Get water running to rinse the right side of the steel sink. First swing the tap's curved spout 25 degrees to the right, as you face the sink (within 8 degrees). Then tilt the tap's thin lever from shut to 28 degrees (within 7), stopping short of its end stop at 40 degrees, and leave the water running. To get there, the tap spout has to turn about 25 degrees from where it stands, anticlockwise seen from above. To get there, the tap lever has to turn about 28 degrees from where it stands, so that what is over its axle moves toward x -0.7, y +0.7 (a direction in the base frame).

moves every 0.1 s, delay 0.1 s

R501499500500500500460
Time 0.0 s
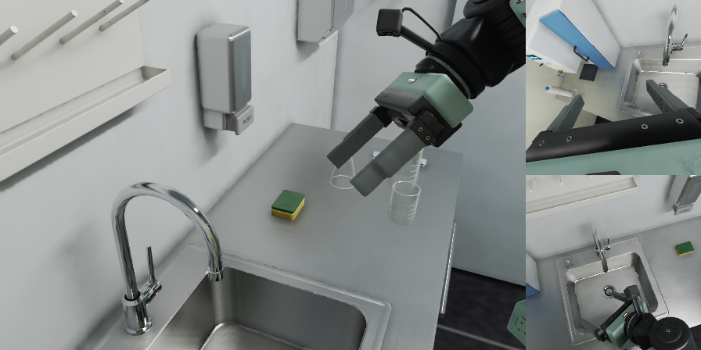C530 R522565358429566476495529596110e584511291

R497502502500501499500
R489506506501502498500
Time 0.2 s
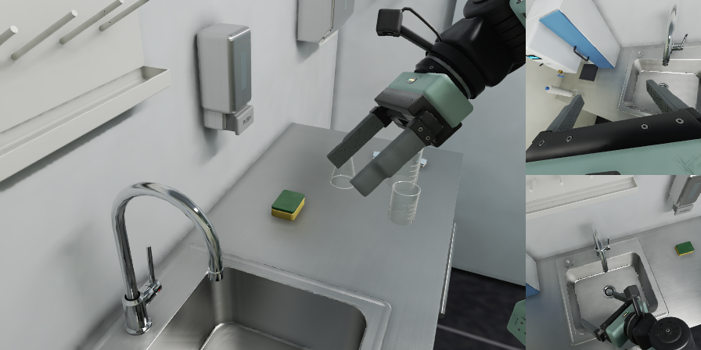C530 R522565358429566476495529596110e584511291

R480512511502504496500
R472517517503506493500
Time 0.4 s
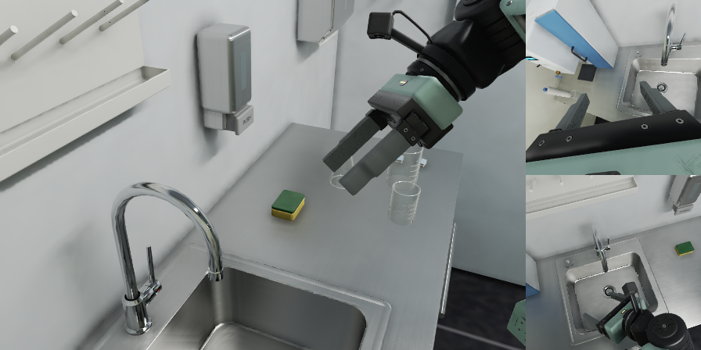C530 R520566359429567477497529596089e583511292

R467523524505508490500
R462528531506511488500
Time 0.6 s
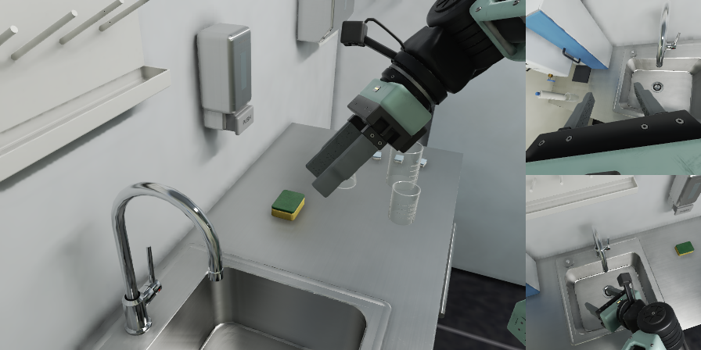C530 R513571363433572482503527596070e579511294

R459532536507513486500e449521510
R459534540508515485500e441531508
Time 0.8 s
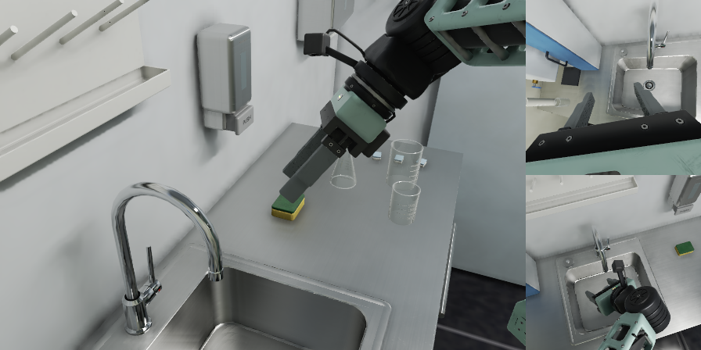C530 R505577370438578490512522597070e572512297

R461533541509515485500e441538507
R464530539509515487500e447540508
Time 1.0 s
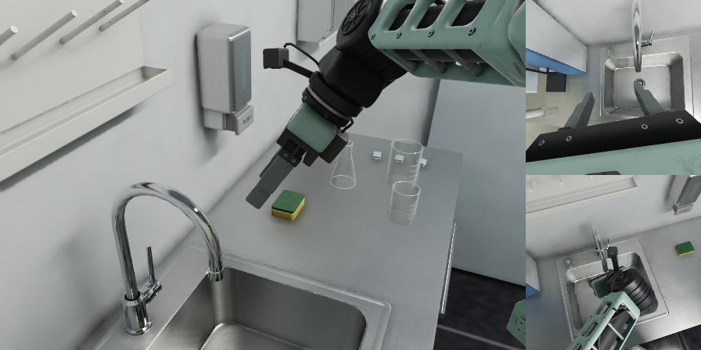C530 R497583378446584500523515596070e561517299

R468527532508512489500e455538508
R472523526506510492500e464533508
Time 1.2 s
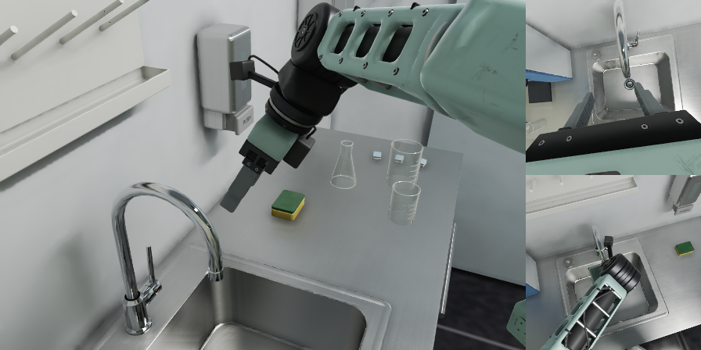C530 R490589385454588509533508594070e551525300

R478519519504507495500e473526508
R485515512503504497500
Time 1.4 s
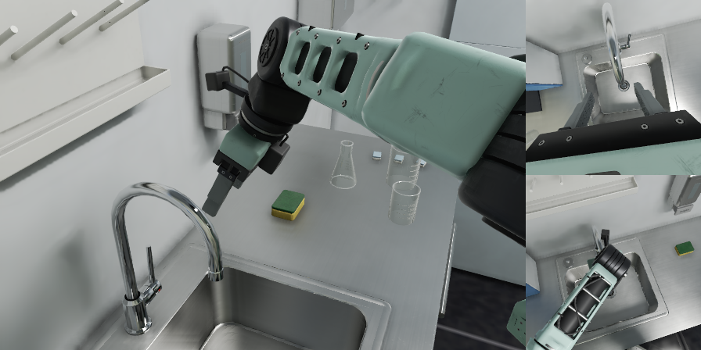C530 R484594390460590515539502592070e543531302

R492510506
R497504502
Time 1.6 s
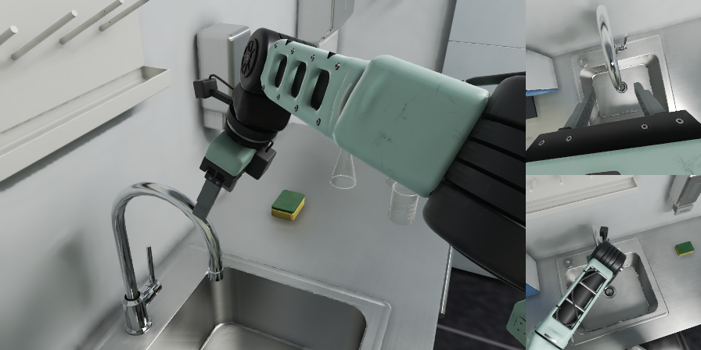C530 R481597392462591517541500591070e539535304

hold
hold
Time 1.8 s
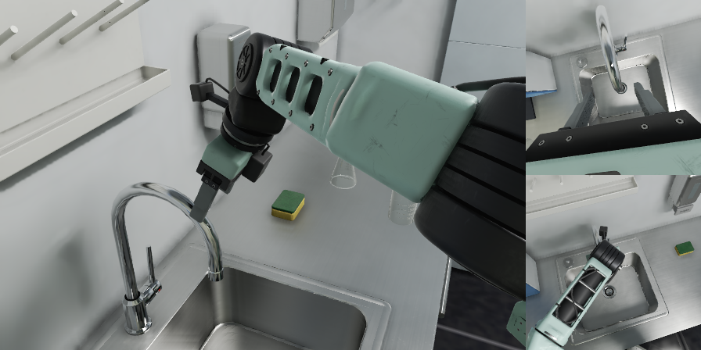C530 R481598392462591517541500591070e538536304

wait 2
R502498499
R503497499
hold
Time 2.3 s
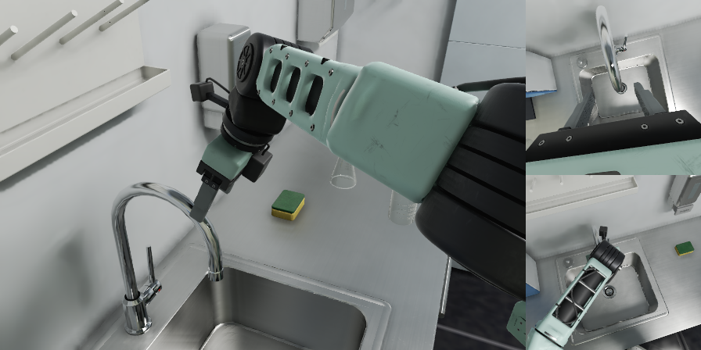C530 R481598392462591517541500591070e538536304

hold
hold
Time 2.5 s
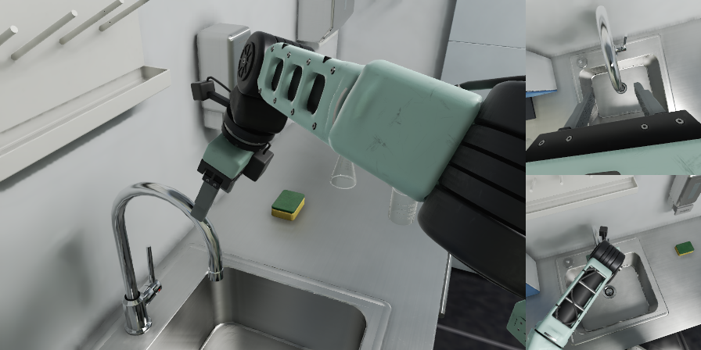C530 R481597392462591517541500591070e538536304

R499505502
R496512504
R492521507
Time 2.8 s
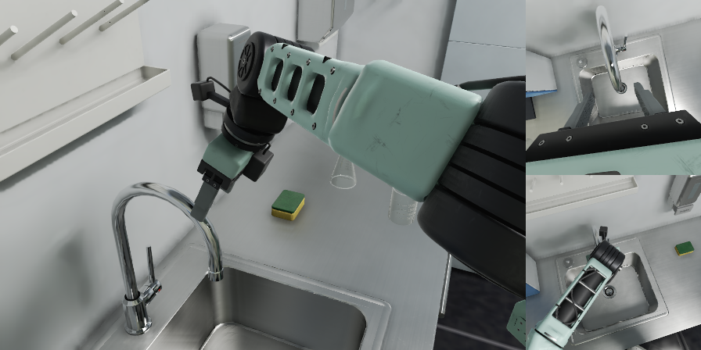C530 R481598392462591517541500591070e538536304

R490526508e485516509
R489527508
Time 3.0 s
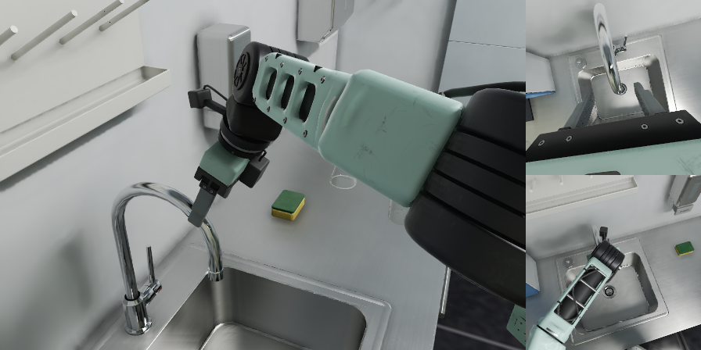C530 R479602393462591517541500591070e536538306

R490524507500500500460
R493518504500500500460
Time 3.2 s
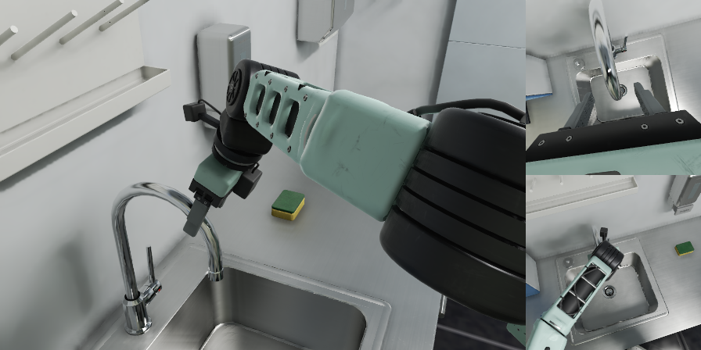C530 R477607395462591517541500591070e533542307

R496513503500500501460
R498506501
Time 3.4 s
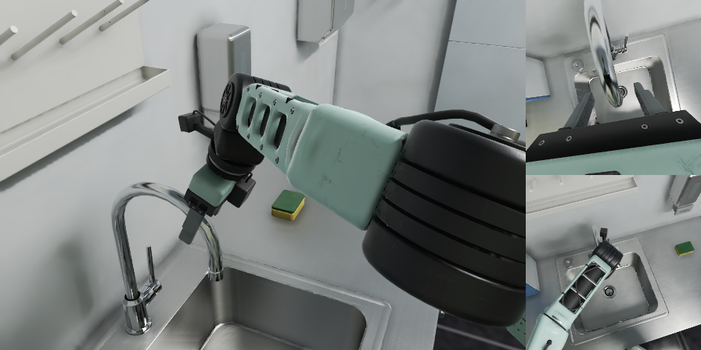C530 R475612396462591517541500591070e531544309

R500502501500500500466
hold
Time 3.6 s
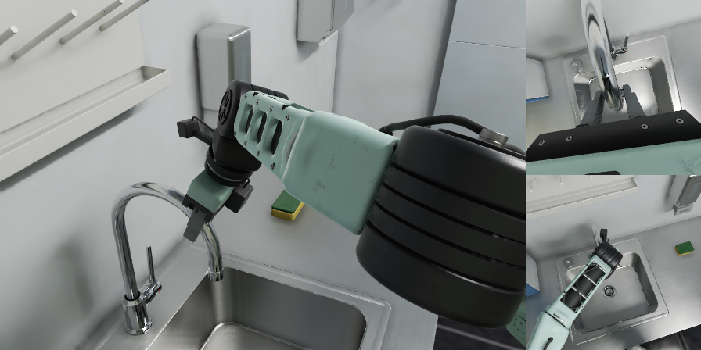C530 R474613397461591517541500591030e530544310

R502499500500500500490
R502499500500500500490
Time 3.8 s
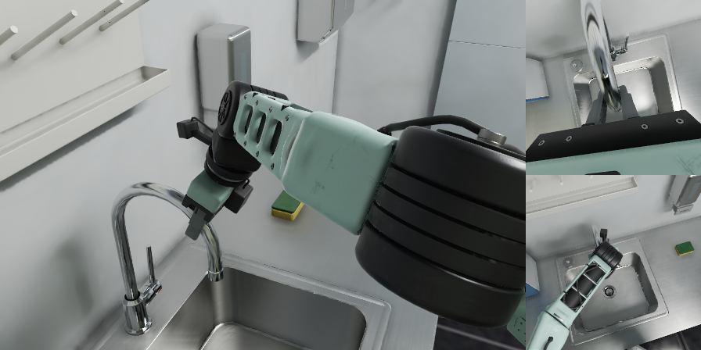C530 R474614397462591517541500591023e530544310

R502499500500500500490
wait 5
R503499503500498500500
R504499506500495500500
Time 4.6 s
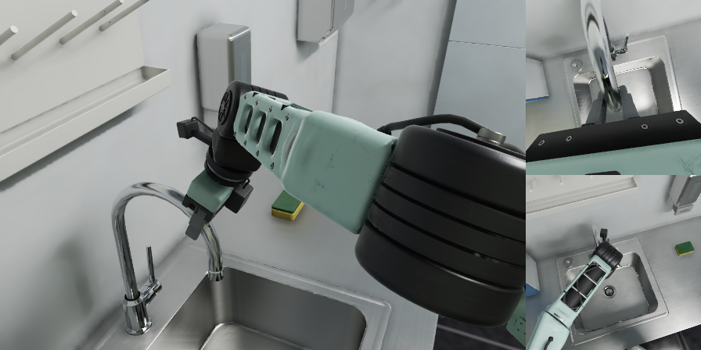C530 R474614397461591517541500591023e530544310

R506499511500491500500
R507499515500489500500e494496519
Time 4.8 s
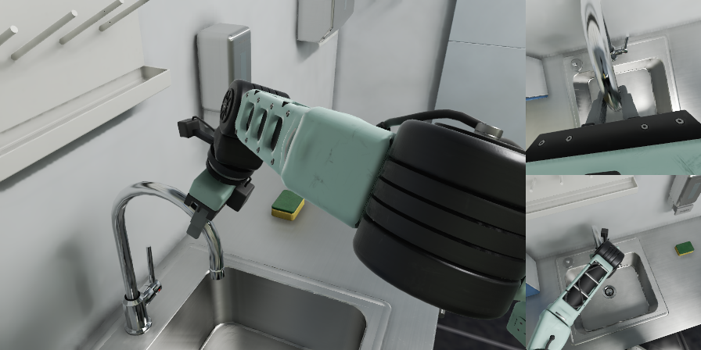C530 R475614398461591516538500593023e530544311

R507499519500486500500e493496525
R507499521500485500500e493496529
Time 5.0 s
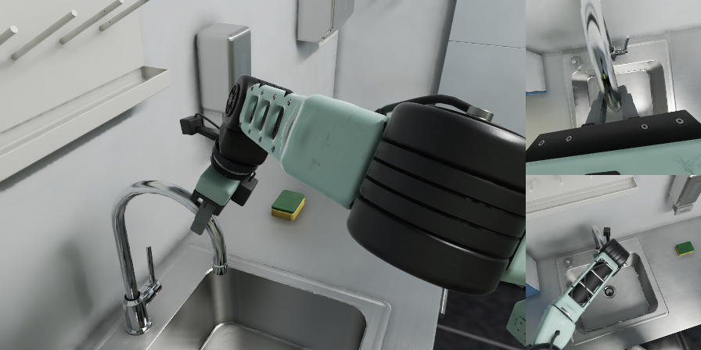C530 R476614401460591513530500595023e529542315

R506499521500485500500e494496530
R504499519501487500500
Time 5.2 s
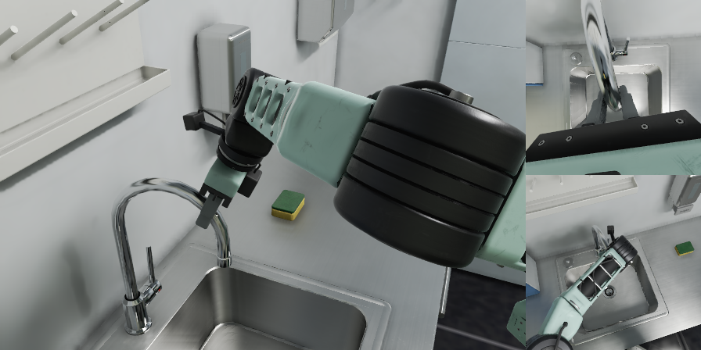C530 R477614405459591508520500598023e528541321

R503499516501489500500
R502499513501491500518
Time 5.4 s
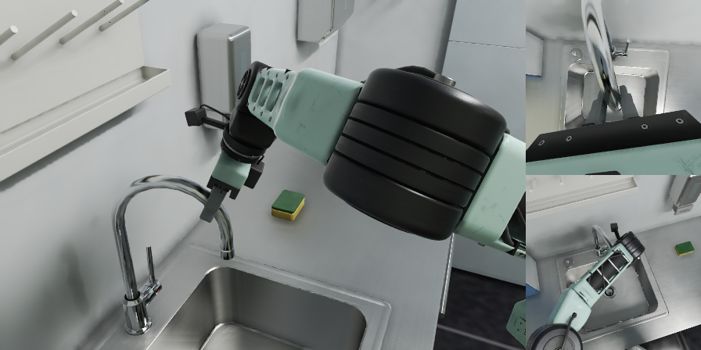C530 R478613408458591504510501599023e527541327

R502499511501493500500
R502499507501495500523
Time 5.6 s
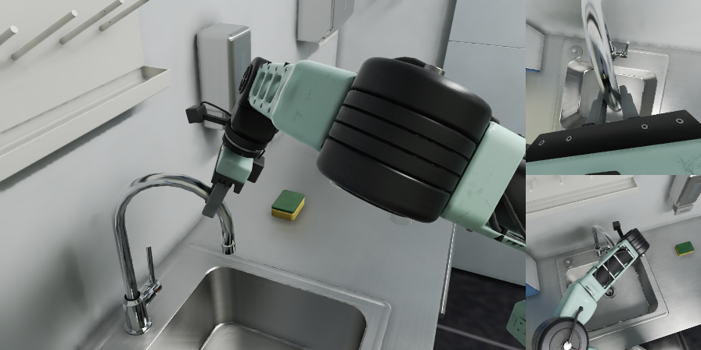C530 R478613411458591501504500600023e526540331

R501499504
hold
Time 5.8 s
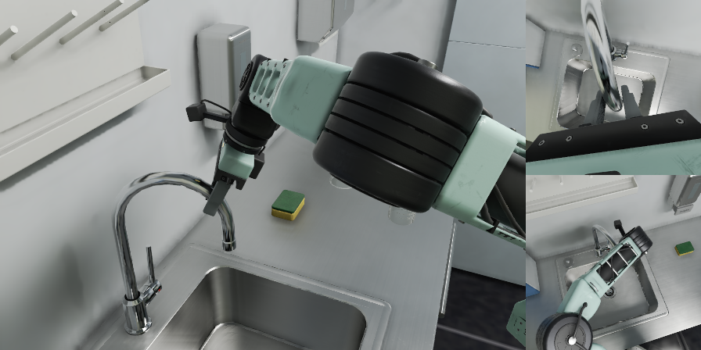C530 R478614413458591500499500600044e526540333

R502499500500500500500
hold
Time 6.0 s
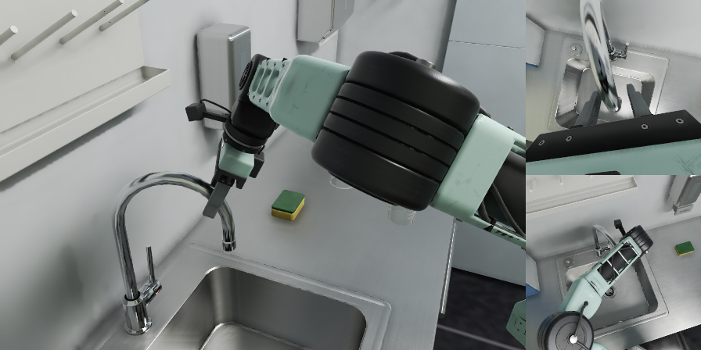C530 R478614413458591500499500600046e526541334

hold
hold
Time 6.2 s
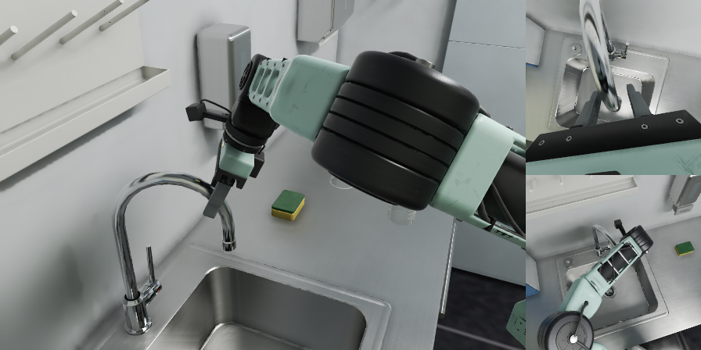C530 R478614413458591499499500600046e526540334

R505490500
R509480502
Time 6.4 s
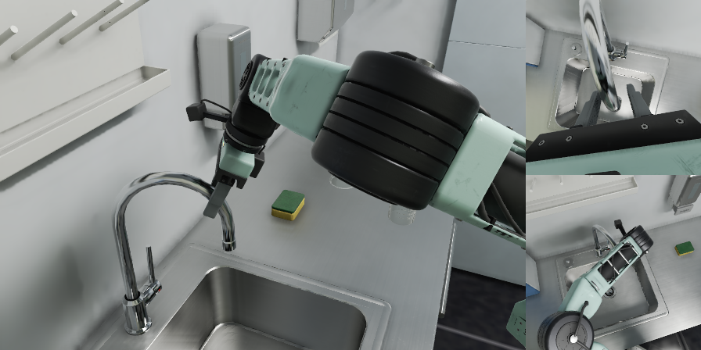C530 R478614413458591499499500600046e526540334

R514469507500498501500e508484505
R516464514499496502500e508483515
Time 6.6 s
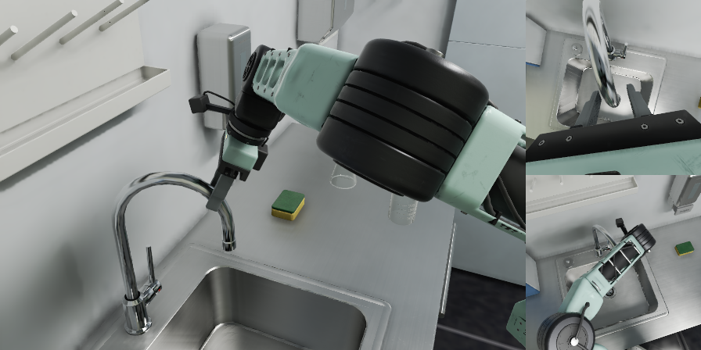C530 R480609414458591499499500600046e527538334

R512466528497492503500e506486535
R505475539496488504500e503494554
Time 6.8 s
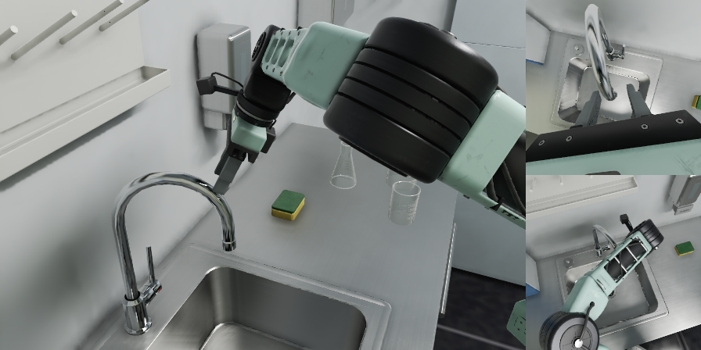C530 R483602417457590497495501600046e528535336

R493496544496485506500e497508565
R482514541496484507500e494521567
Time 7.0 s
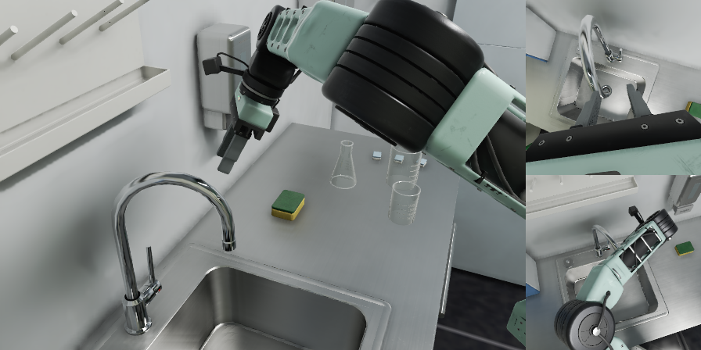C530 R483598426455589491486503599046e529533346

R474531532495483508500e492532562
R471539524495483509500e493538557
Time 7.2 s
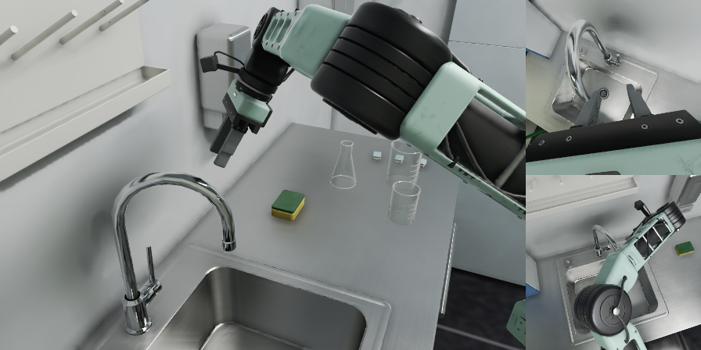C530 R478602433452586483475505597046e528537358

R470544514495483511500e495541549
R470547507496483511500e497543543
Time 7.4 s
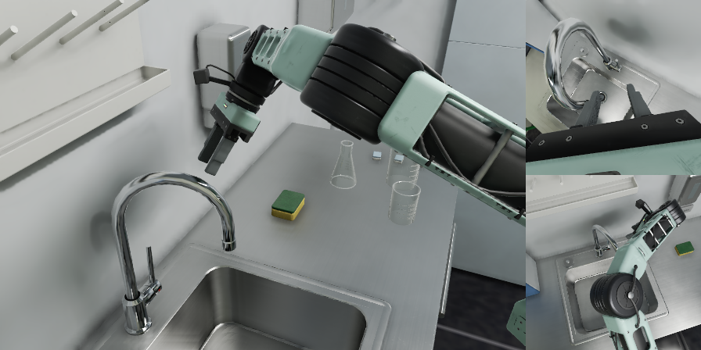C530 R473610438450583474464507593046e527544370

R471549500496484511500e498545537
R471549496496485511500e499548532
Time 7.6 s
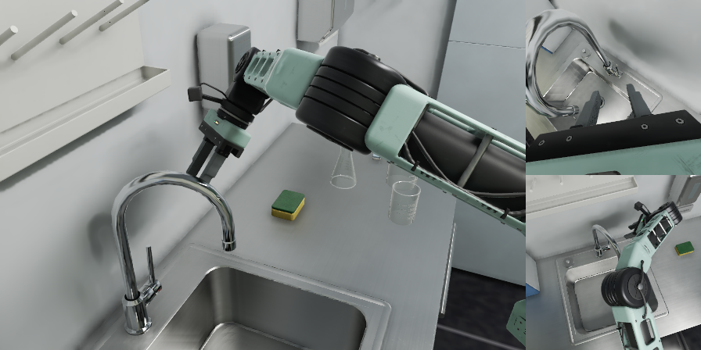C530 R467620439448578466453507588046e526552379

R473546492497488510500
R475542489498490509500
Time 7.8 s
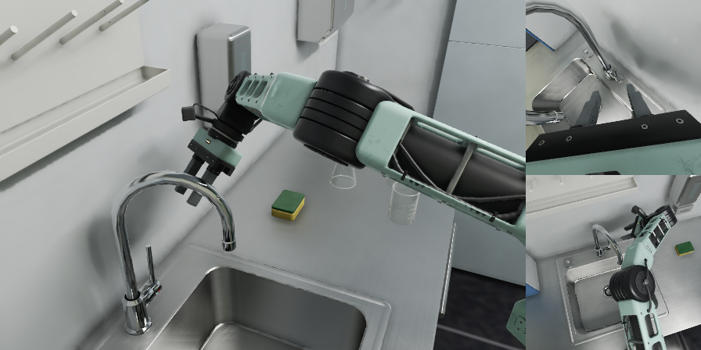C530 R461629439446574459444506583046e526561386

R478535487498493507500
R481529487499496504500
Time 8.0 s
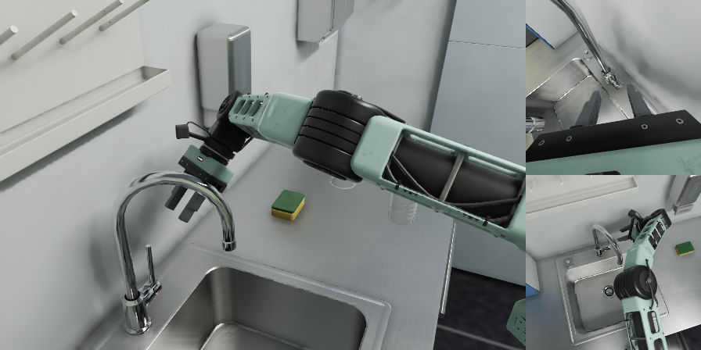C530 R456637437445570454439503579046e526569390

R486520488
R490514490500500501500
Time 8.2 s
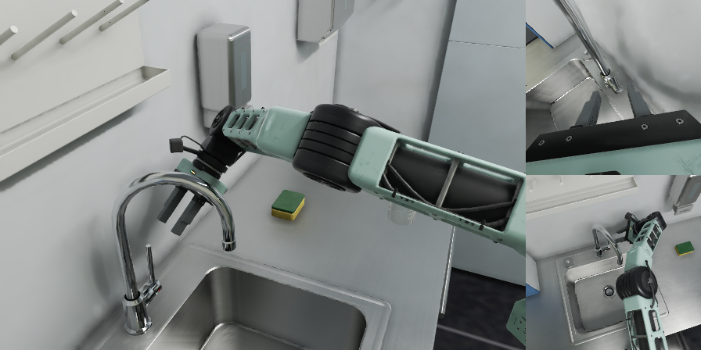C530 R453642434445569452437503577046e526575392

R495507494
hold
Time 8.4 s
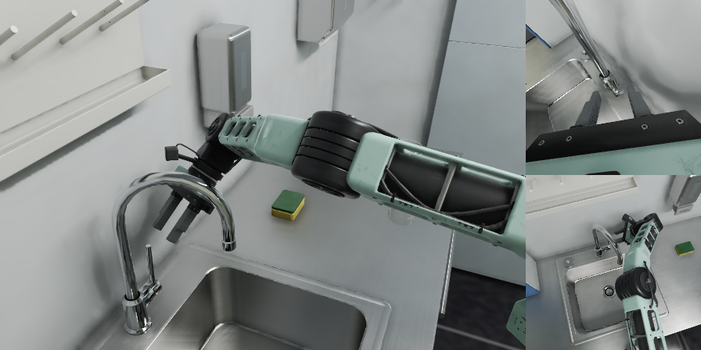C530 R451645433445568452437503577046e526577391

hold
hold
R499502497
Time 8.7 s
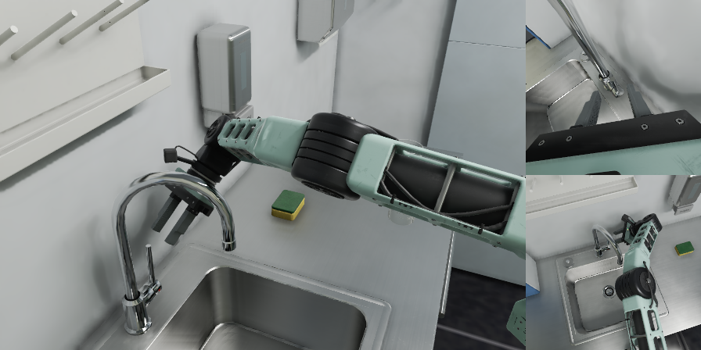C530 R450645433444568452437503577046e526578391

R495506494
R491511490
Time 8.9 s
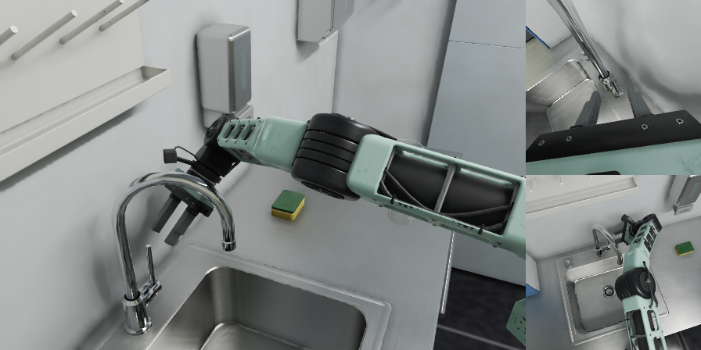C530 R450646432444568453437503578046e526578391

R489514488500499500500
R488514488
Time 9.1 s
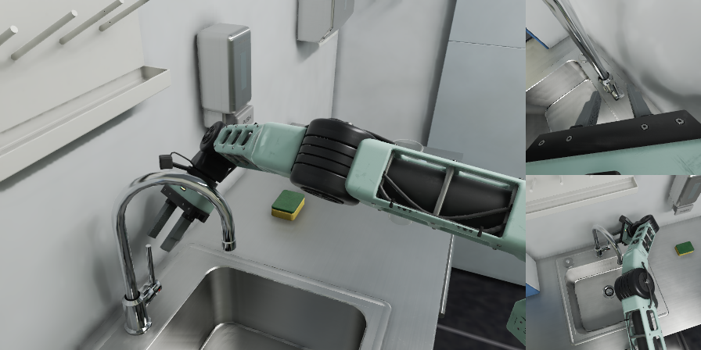C530 R448649430445568452437503577046e525580391

R490512490500500500462
R493509492
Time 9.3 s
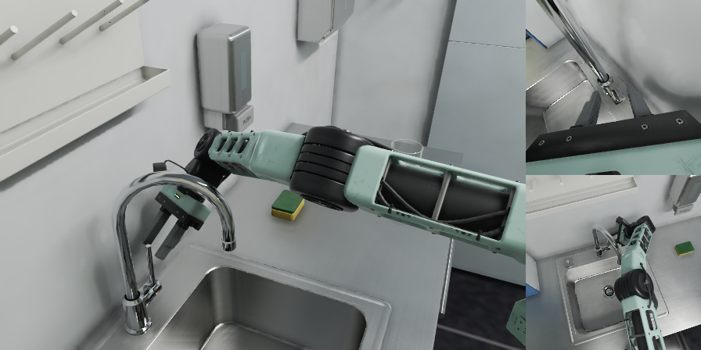C530 R445652428445568452436503577046e525583391

R495506494
hold
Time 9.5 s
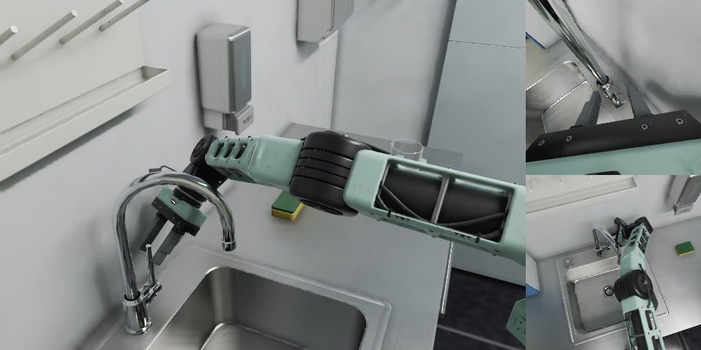C530 R444654427445568452437503577038e525584391

R500500498
R501499498500500500494
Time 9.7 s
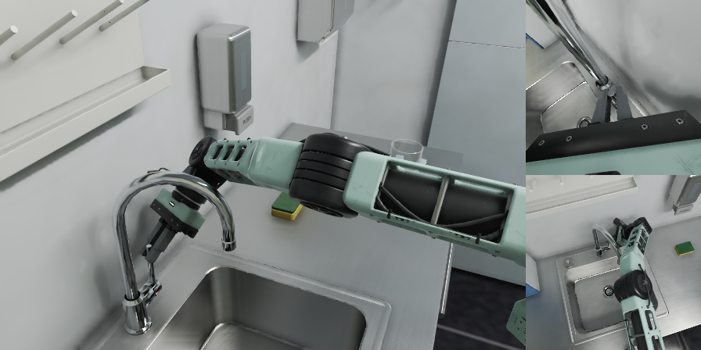C530 R443654426445568452437502577011e525585391

R501499498500500500494
R501499498500500500494
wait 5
R502499498501499503500e497502496
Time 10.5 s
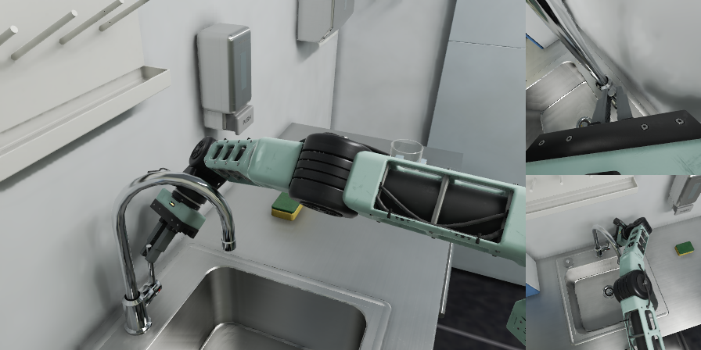C530 R443654426445568453437502577011e525585390

R504499497503499506500e494496489
R507499495505498510500e492490485
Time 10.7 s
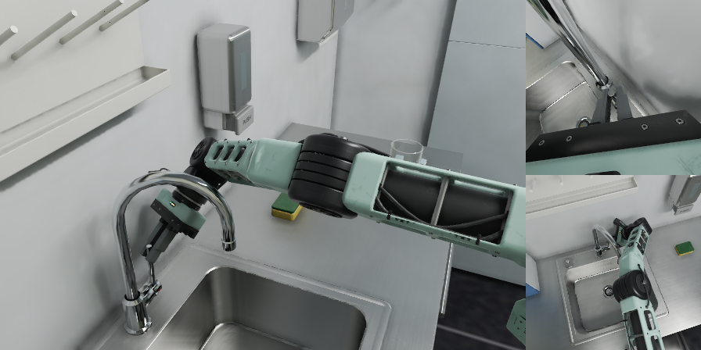C530 R443654426444568453436501577011e524585390

R509500494506497513500e494485486
R510500494508497515500e494485486
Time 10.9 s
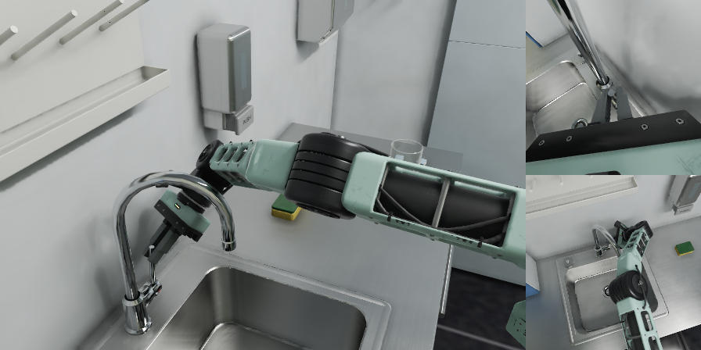C530 R445654426439565454436494577011e523583387

R511501494509497516500
R511502494509497516500
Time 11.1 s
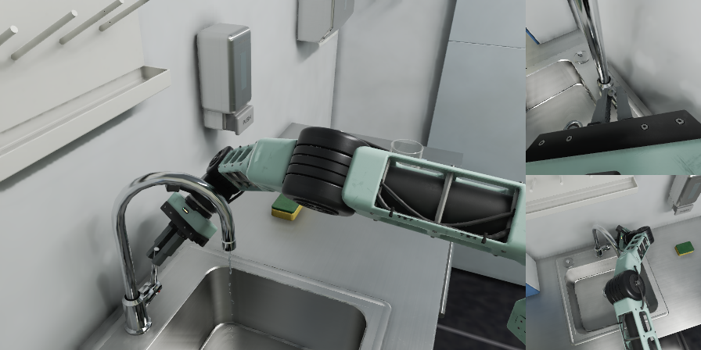C530 R447654425433560457436483575011e522580384

R510502494509497515500
R508502495508497513500
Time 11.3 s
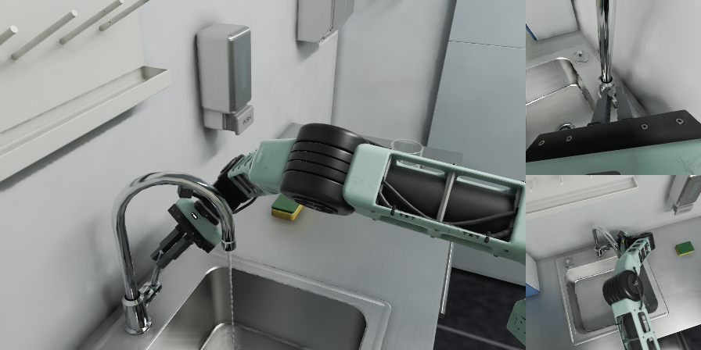C530 R449655424428555459437473573011e521578382

R506502496507498511530
R505501497505498508500
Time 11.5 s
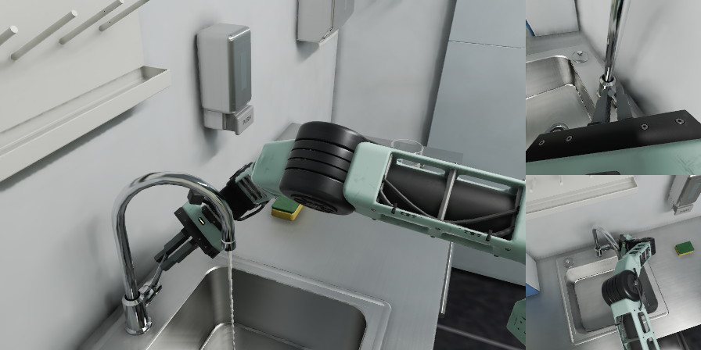C530 R450655423424551460439464571011e521577381

R503501497504499506535
hold
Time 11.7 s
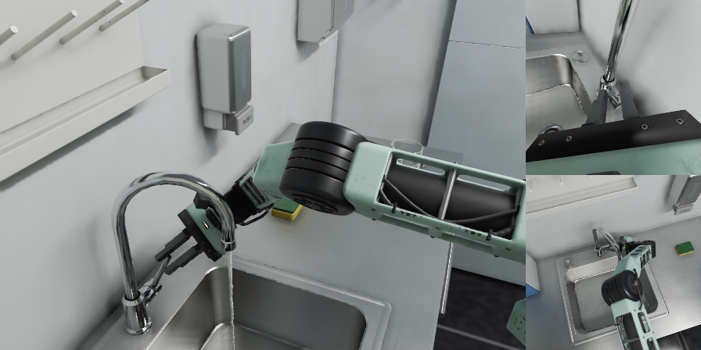C530 R451656423422548460440459569038e521577381

R502499499502500502500
hold
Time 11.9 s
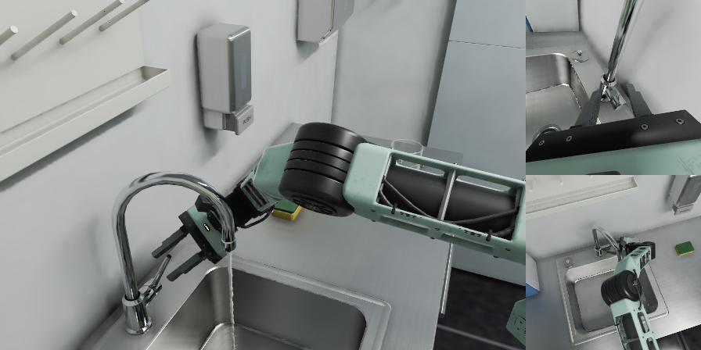C530 R451656422421547461441458568046e521577381

hold
hold
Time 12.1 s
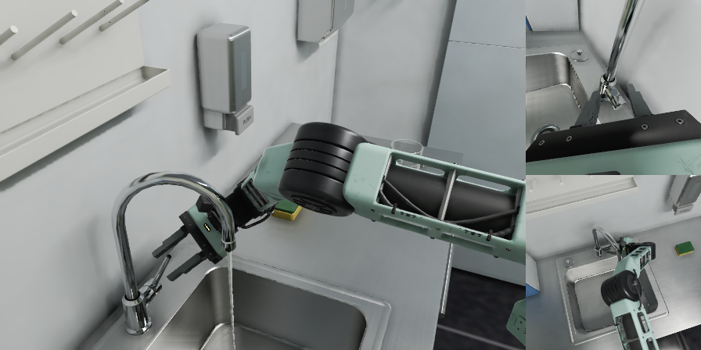C530 R451656422421547461441456568046e521577381

hold
R508494503
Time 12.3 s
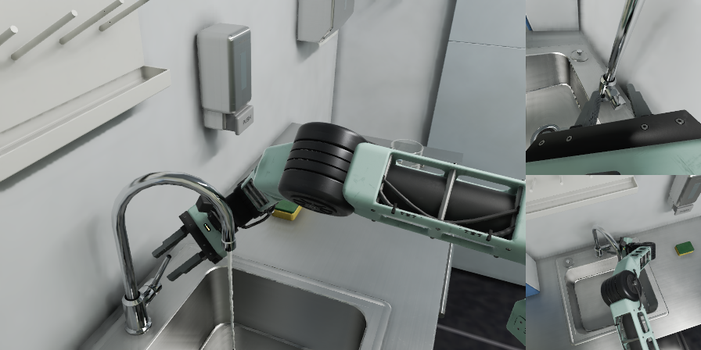C530 R451656422421547461441456568046e521577381

R516489508
R526482514e504488506
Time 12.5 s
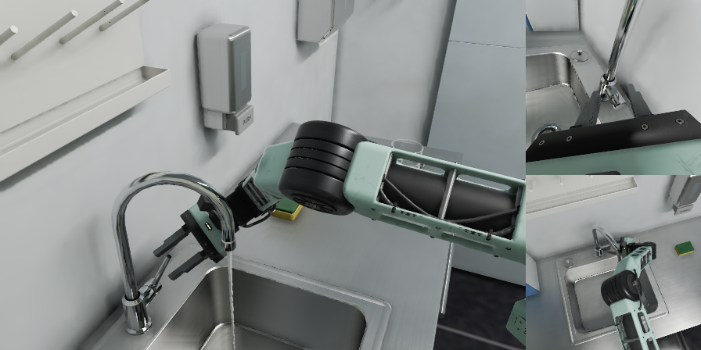C530 R453655423421547461441456568046e521576381

R533477518e505486507
R537473523
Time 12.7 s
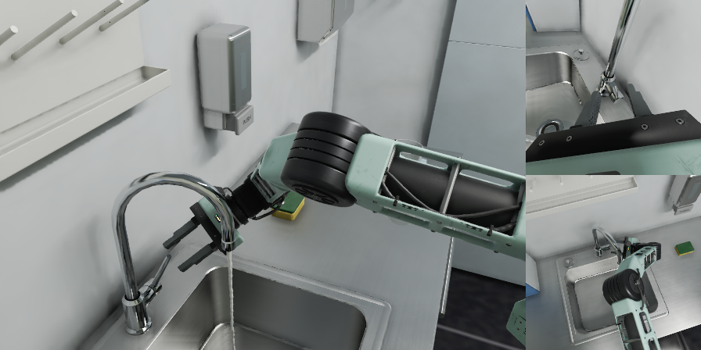C530 R458652426421547461441456568046e522574382

R539470526499500500540
R537470527499500500540
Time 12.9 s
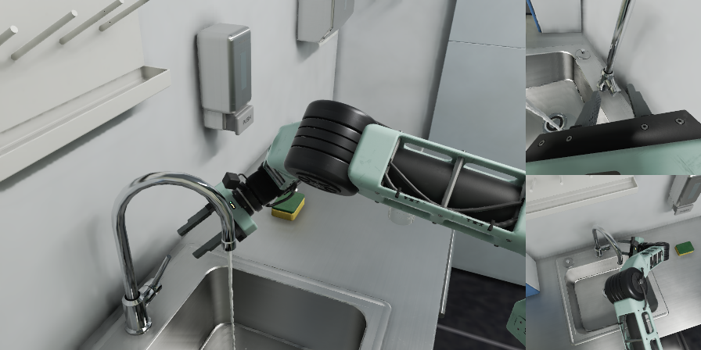C530 R465647431421547462441456568046e523571384

R533471526500499500540e512486517
R527475523500499500540e511490515
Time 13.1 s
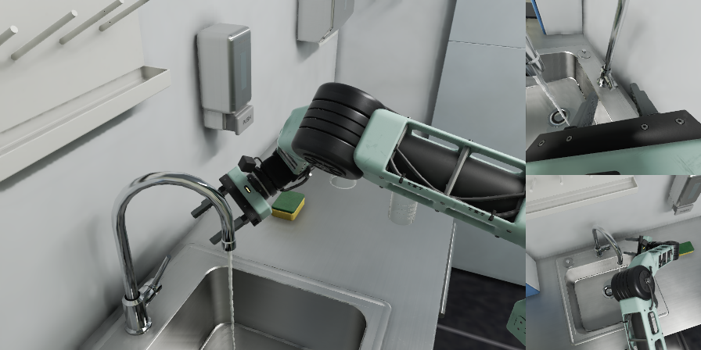C530 R472641436420547462441457568073e526566388

R522478520500500500524e509492512
R517483515
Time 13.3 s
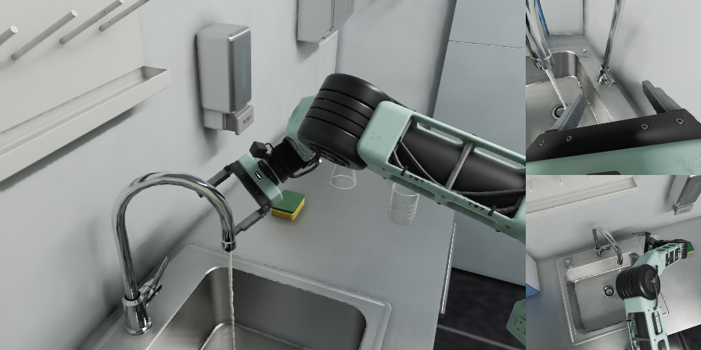C530 R476638440421547461441457568098e528564390

R512488511
R507493506
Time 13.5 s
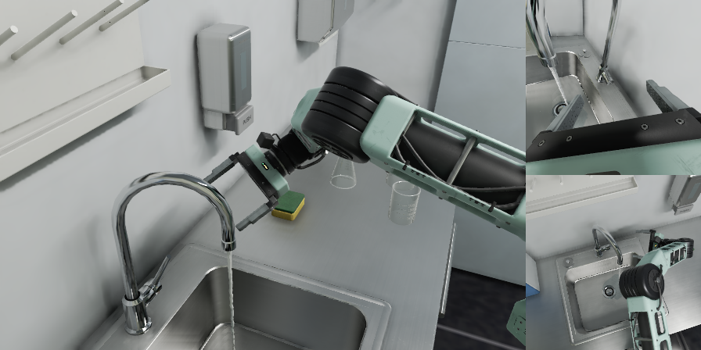C530 R480634444421547461441457568110e529563392

hold
hold
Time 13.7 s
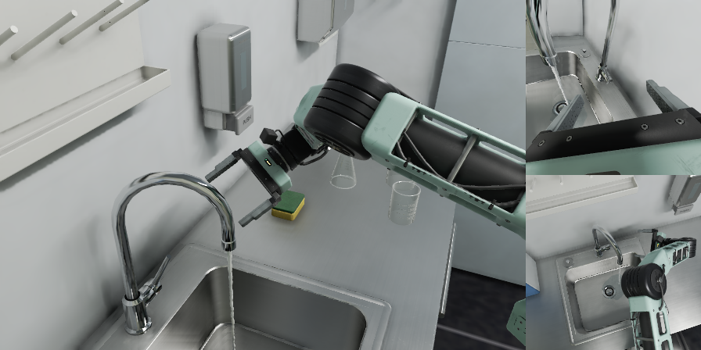C530 R481633445421547461441457568110e530562394

hold
hold
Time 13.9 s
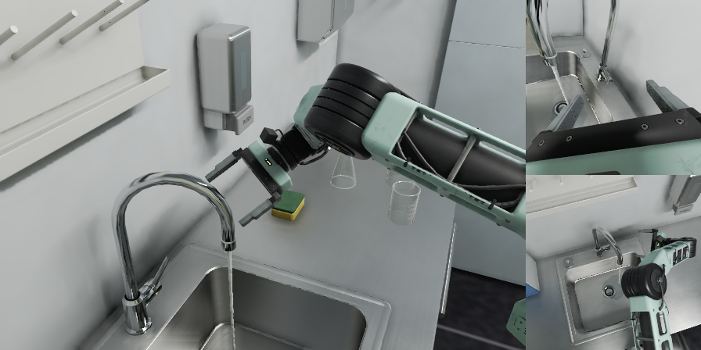C530 R481633445421547461441457568110e530562394

hold
hold
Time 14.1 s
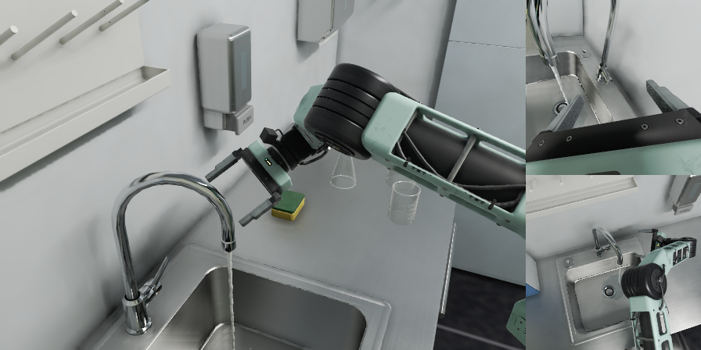C530 R481633445421547461441457568110e530562394

hold
hold
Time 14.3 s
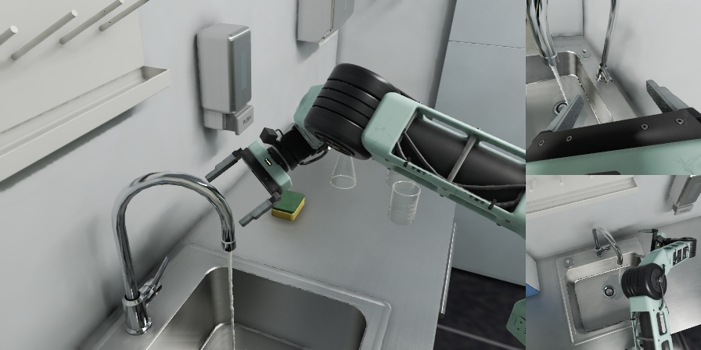C530 R481633445421547461441457568110e530562394

hold
hold
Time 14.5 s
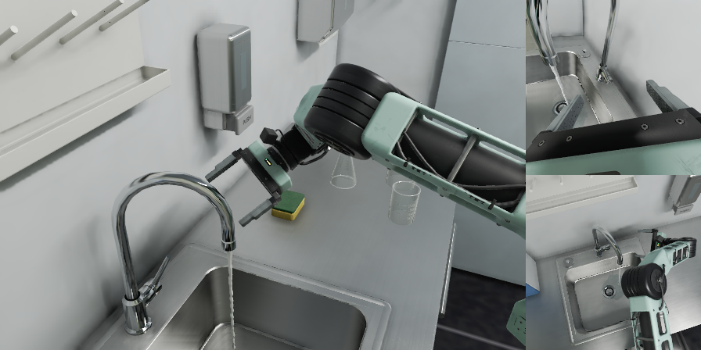C530 R480633445421547461441457568110e530562394

hold
hold
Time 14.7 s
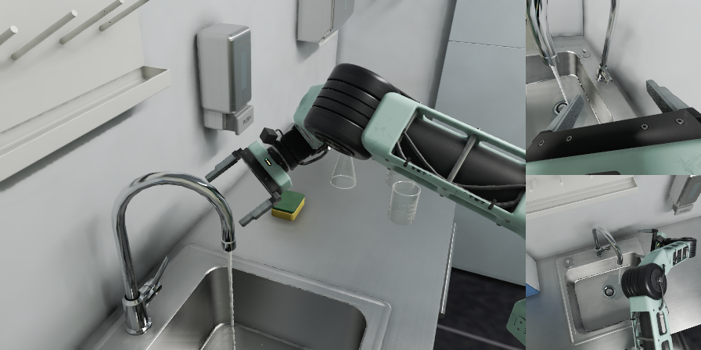C530 R480633445421547461441457568110e530562394

hold
hold
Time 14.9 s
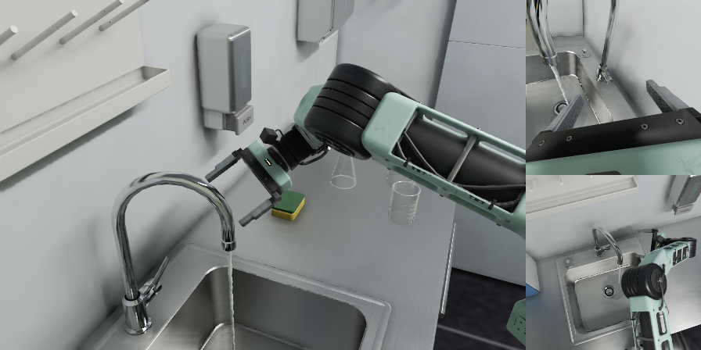C530 R480633445421547461441457568110e530562394

hold
hold
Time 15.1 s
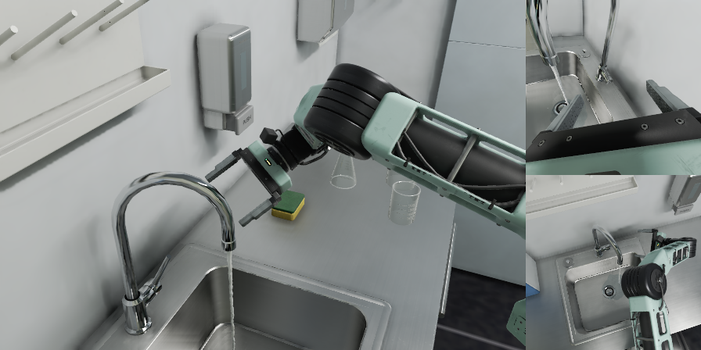C530 R480633445421547461441457568110e530562394

hold
hold
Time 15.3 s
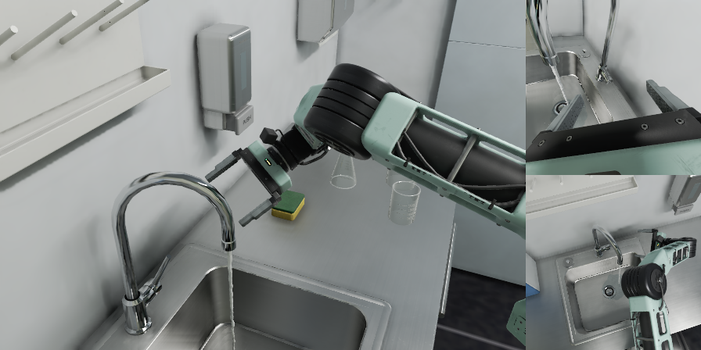C530 R480633445421547461441457568110e530562394

hold
hold
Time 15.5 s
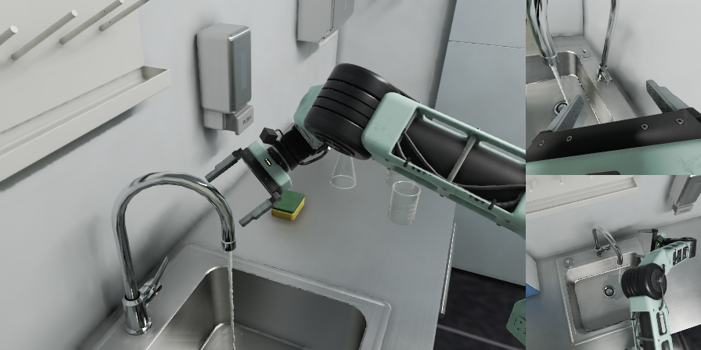C530 R480633445421547461441457568110e530562394

done
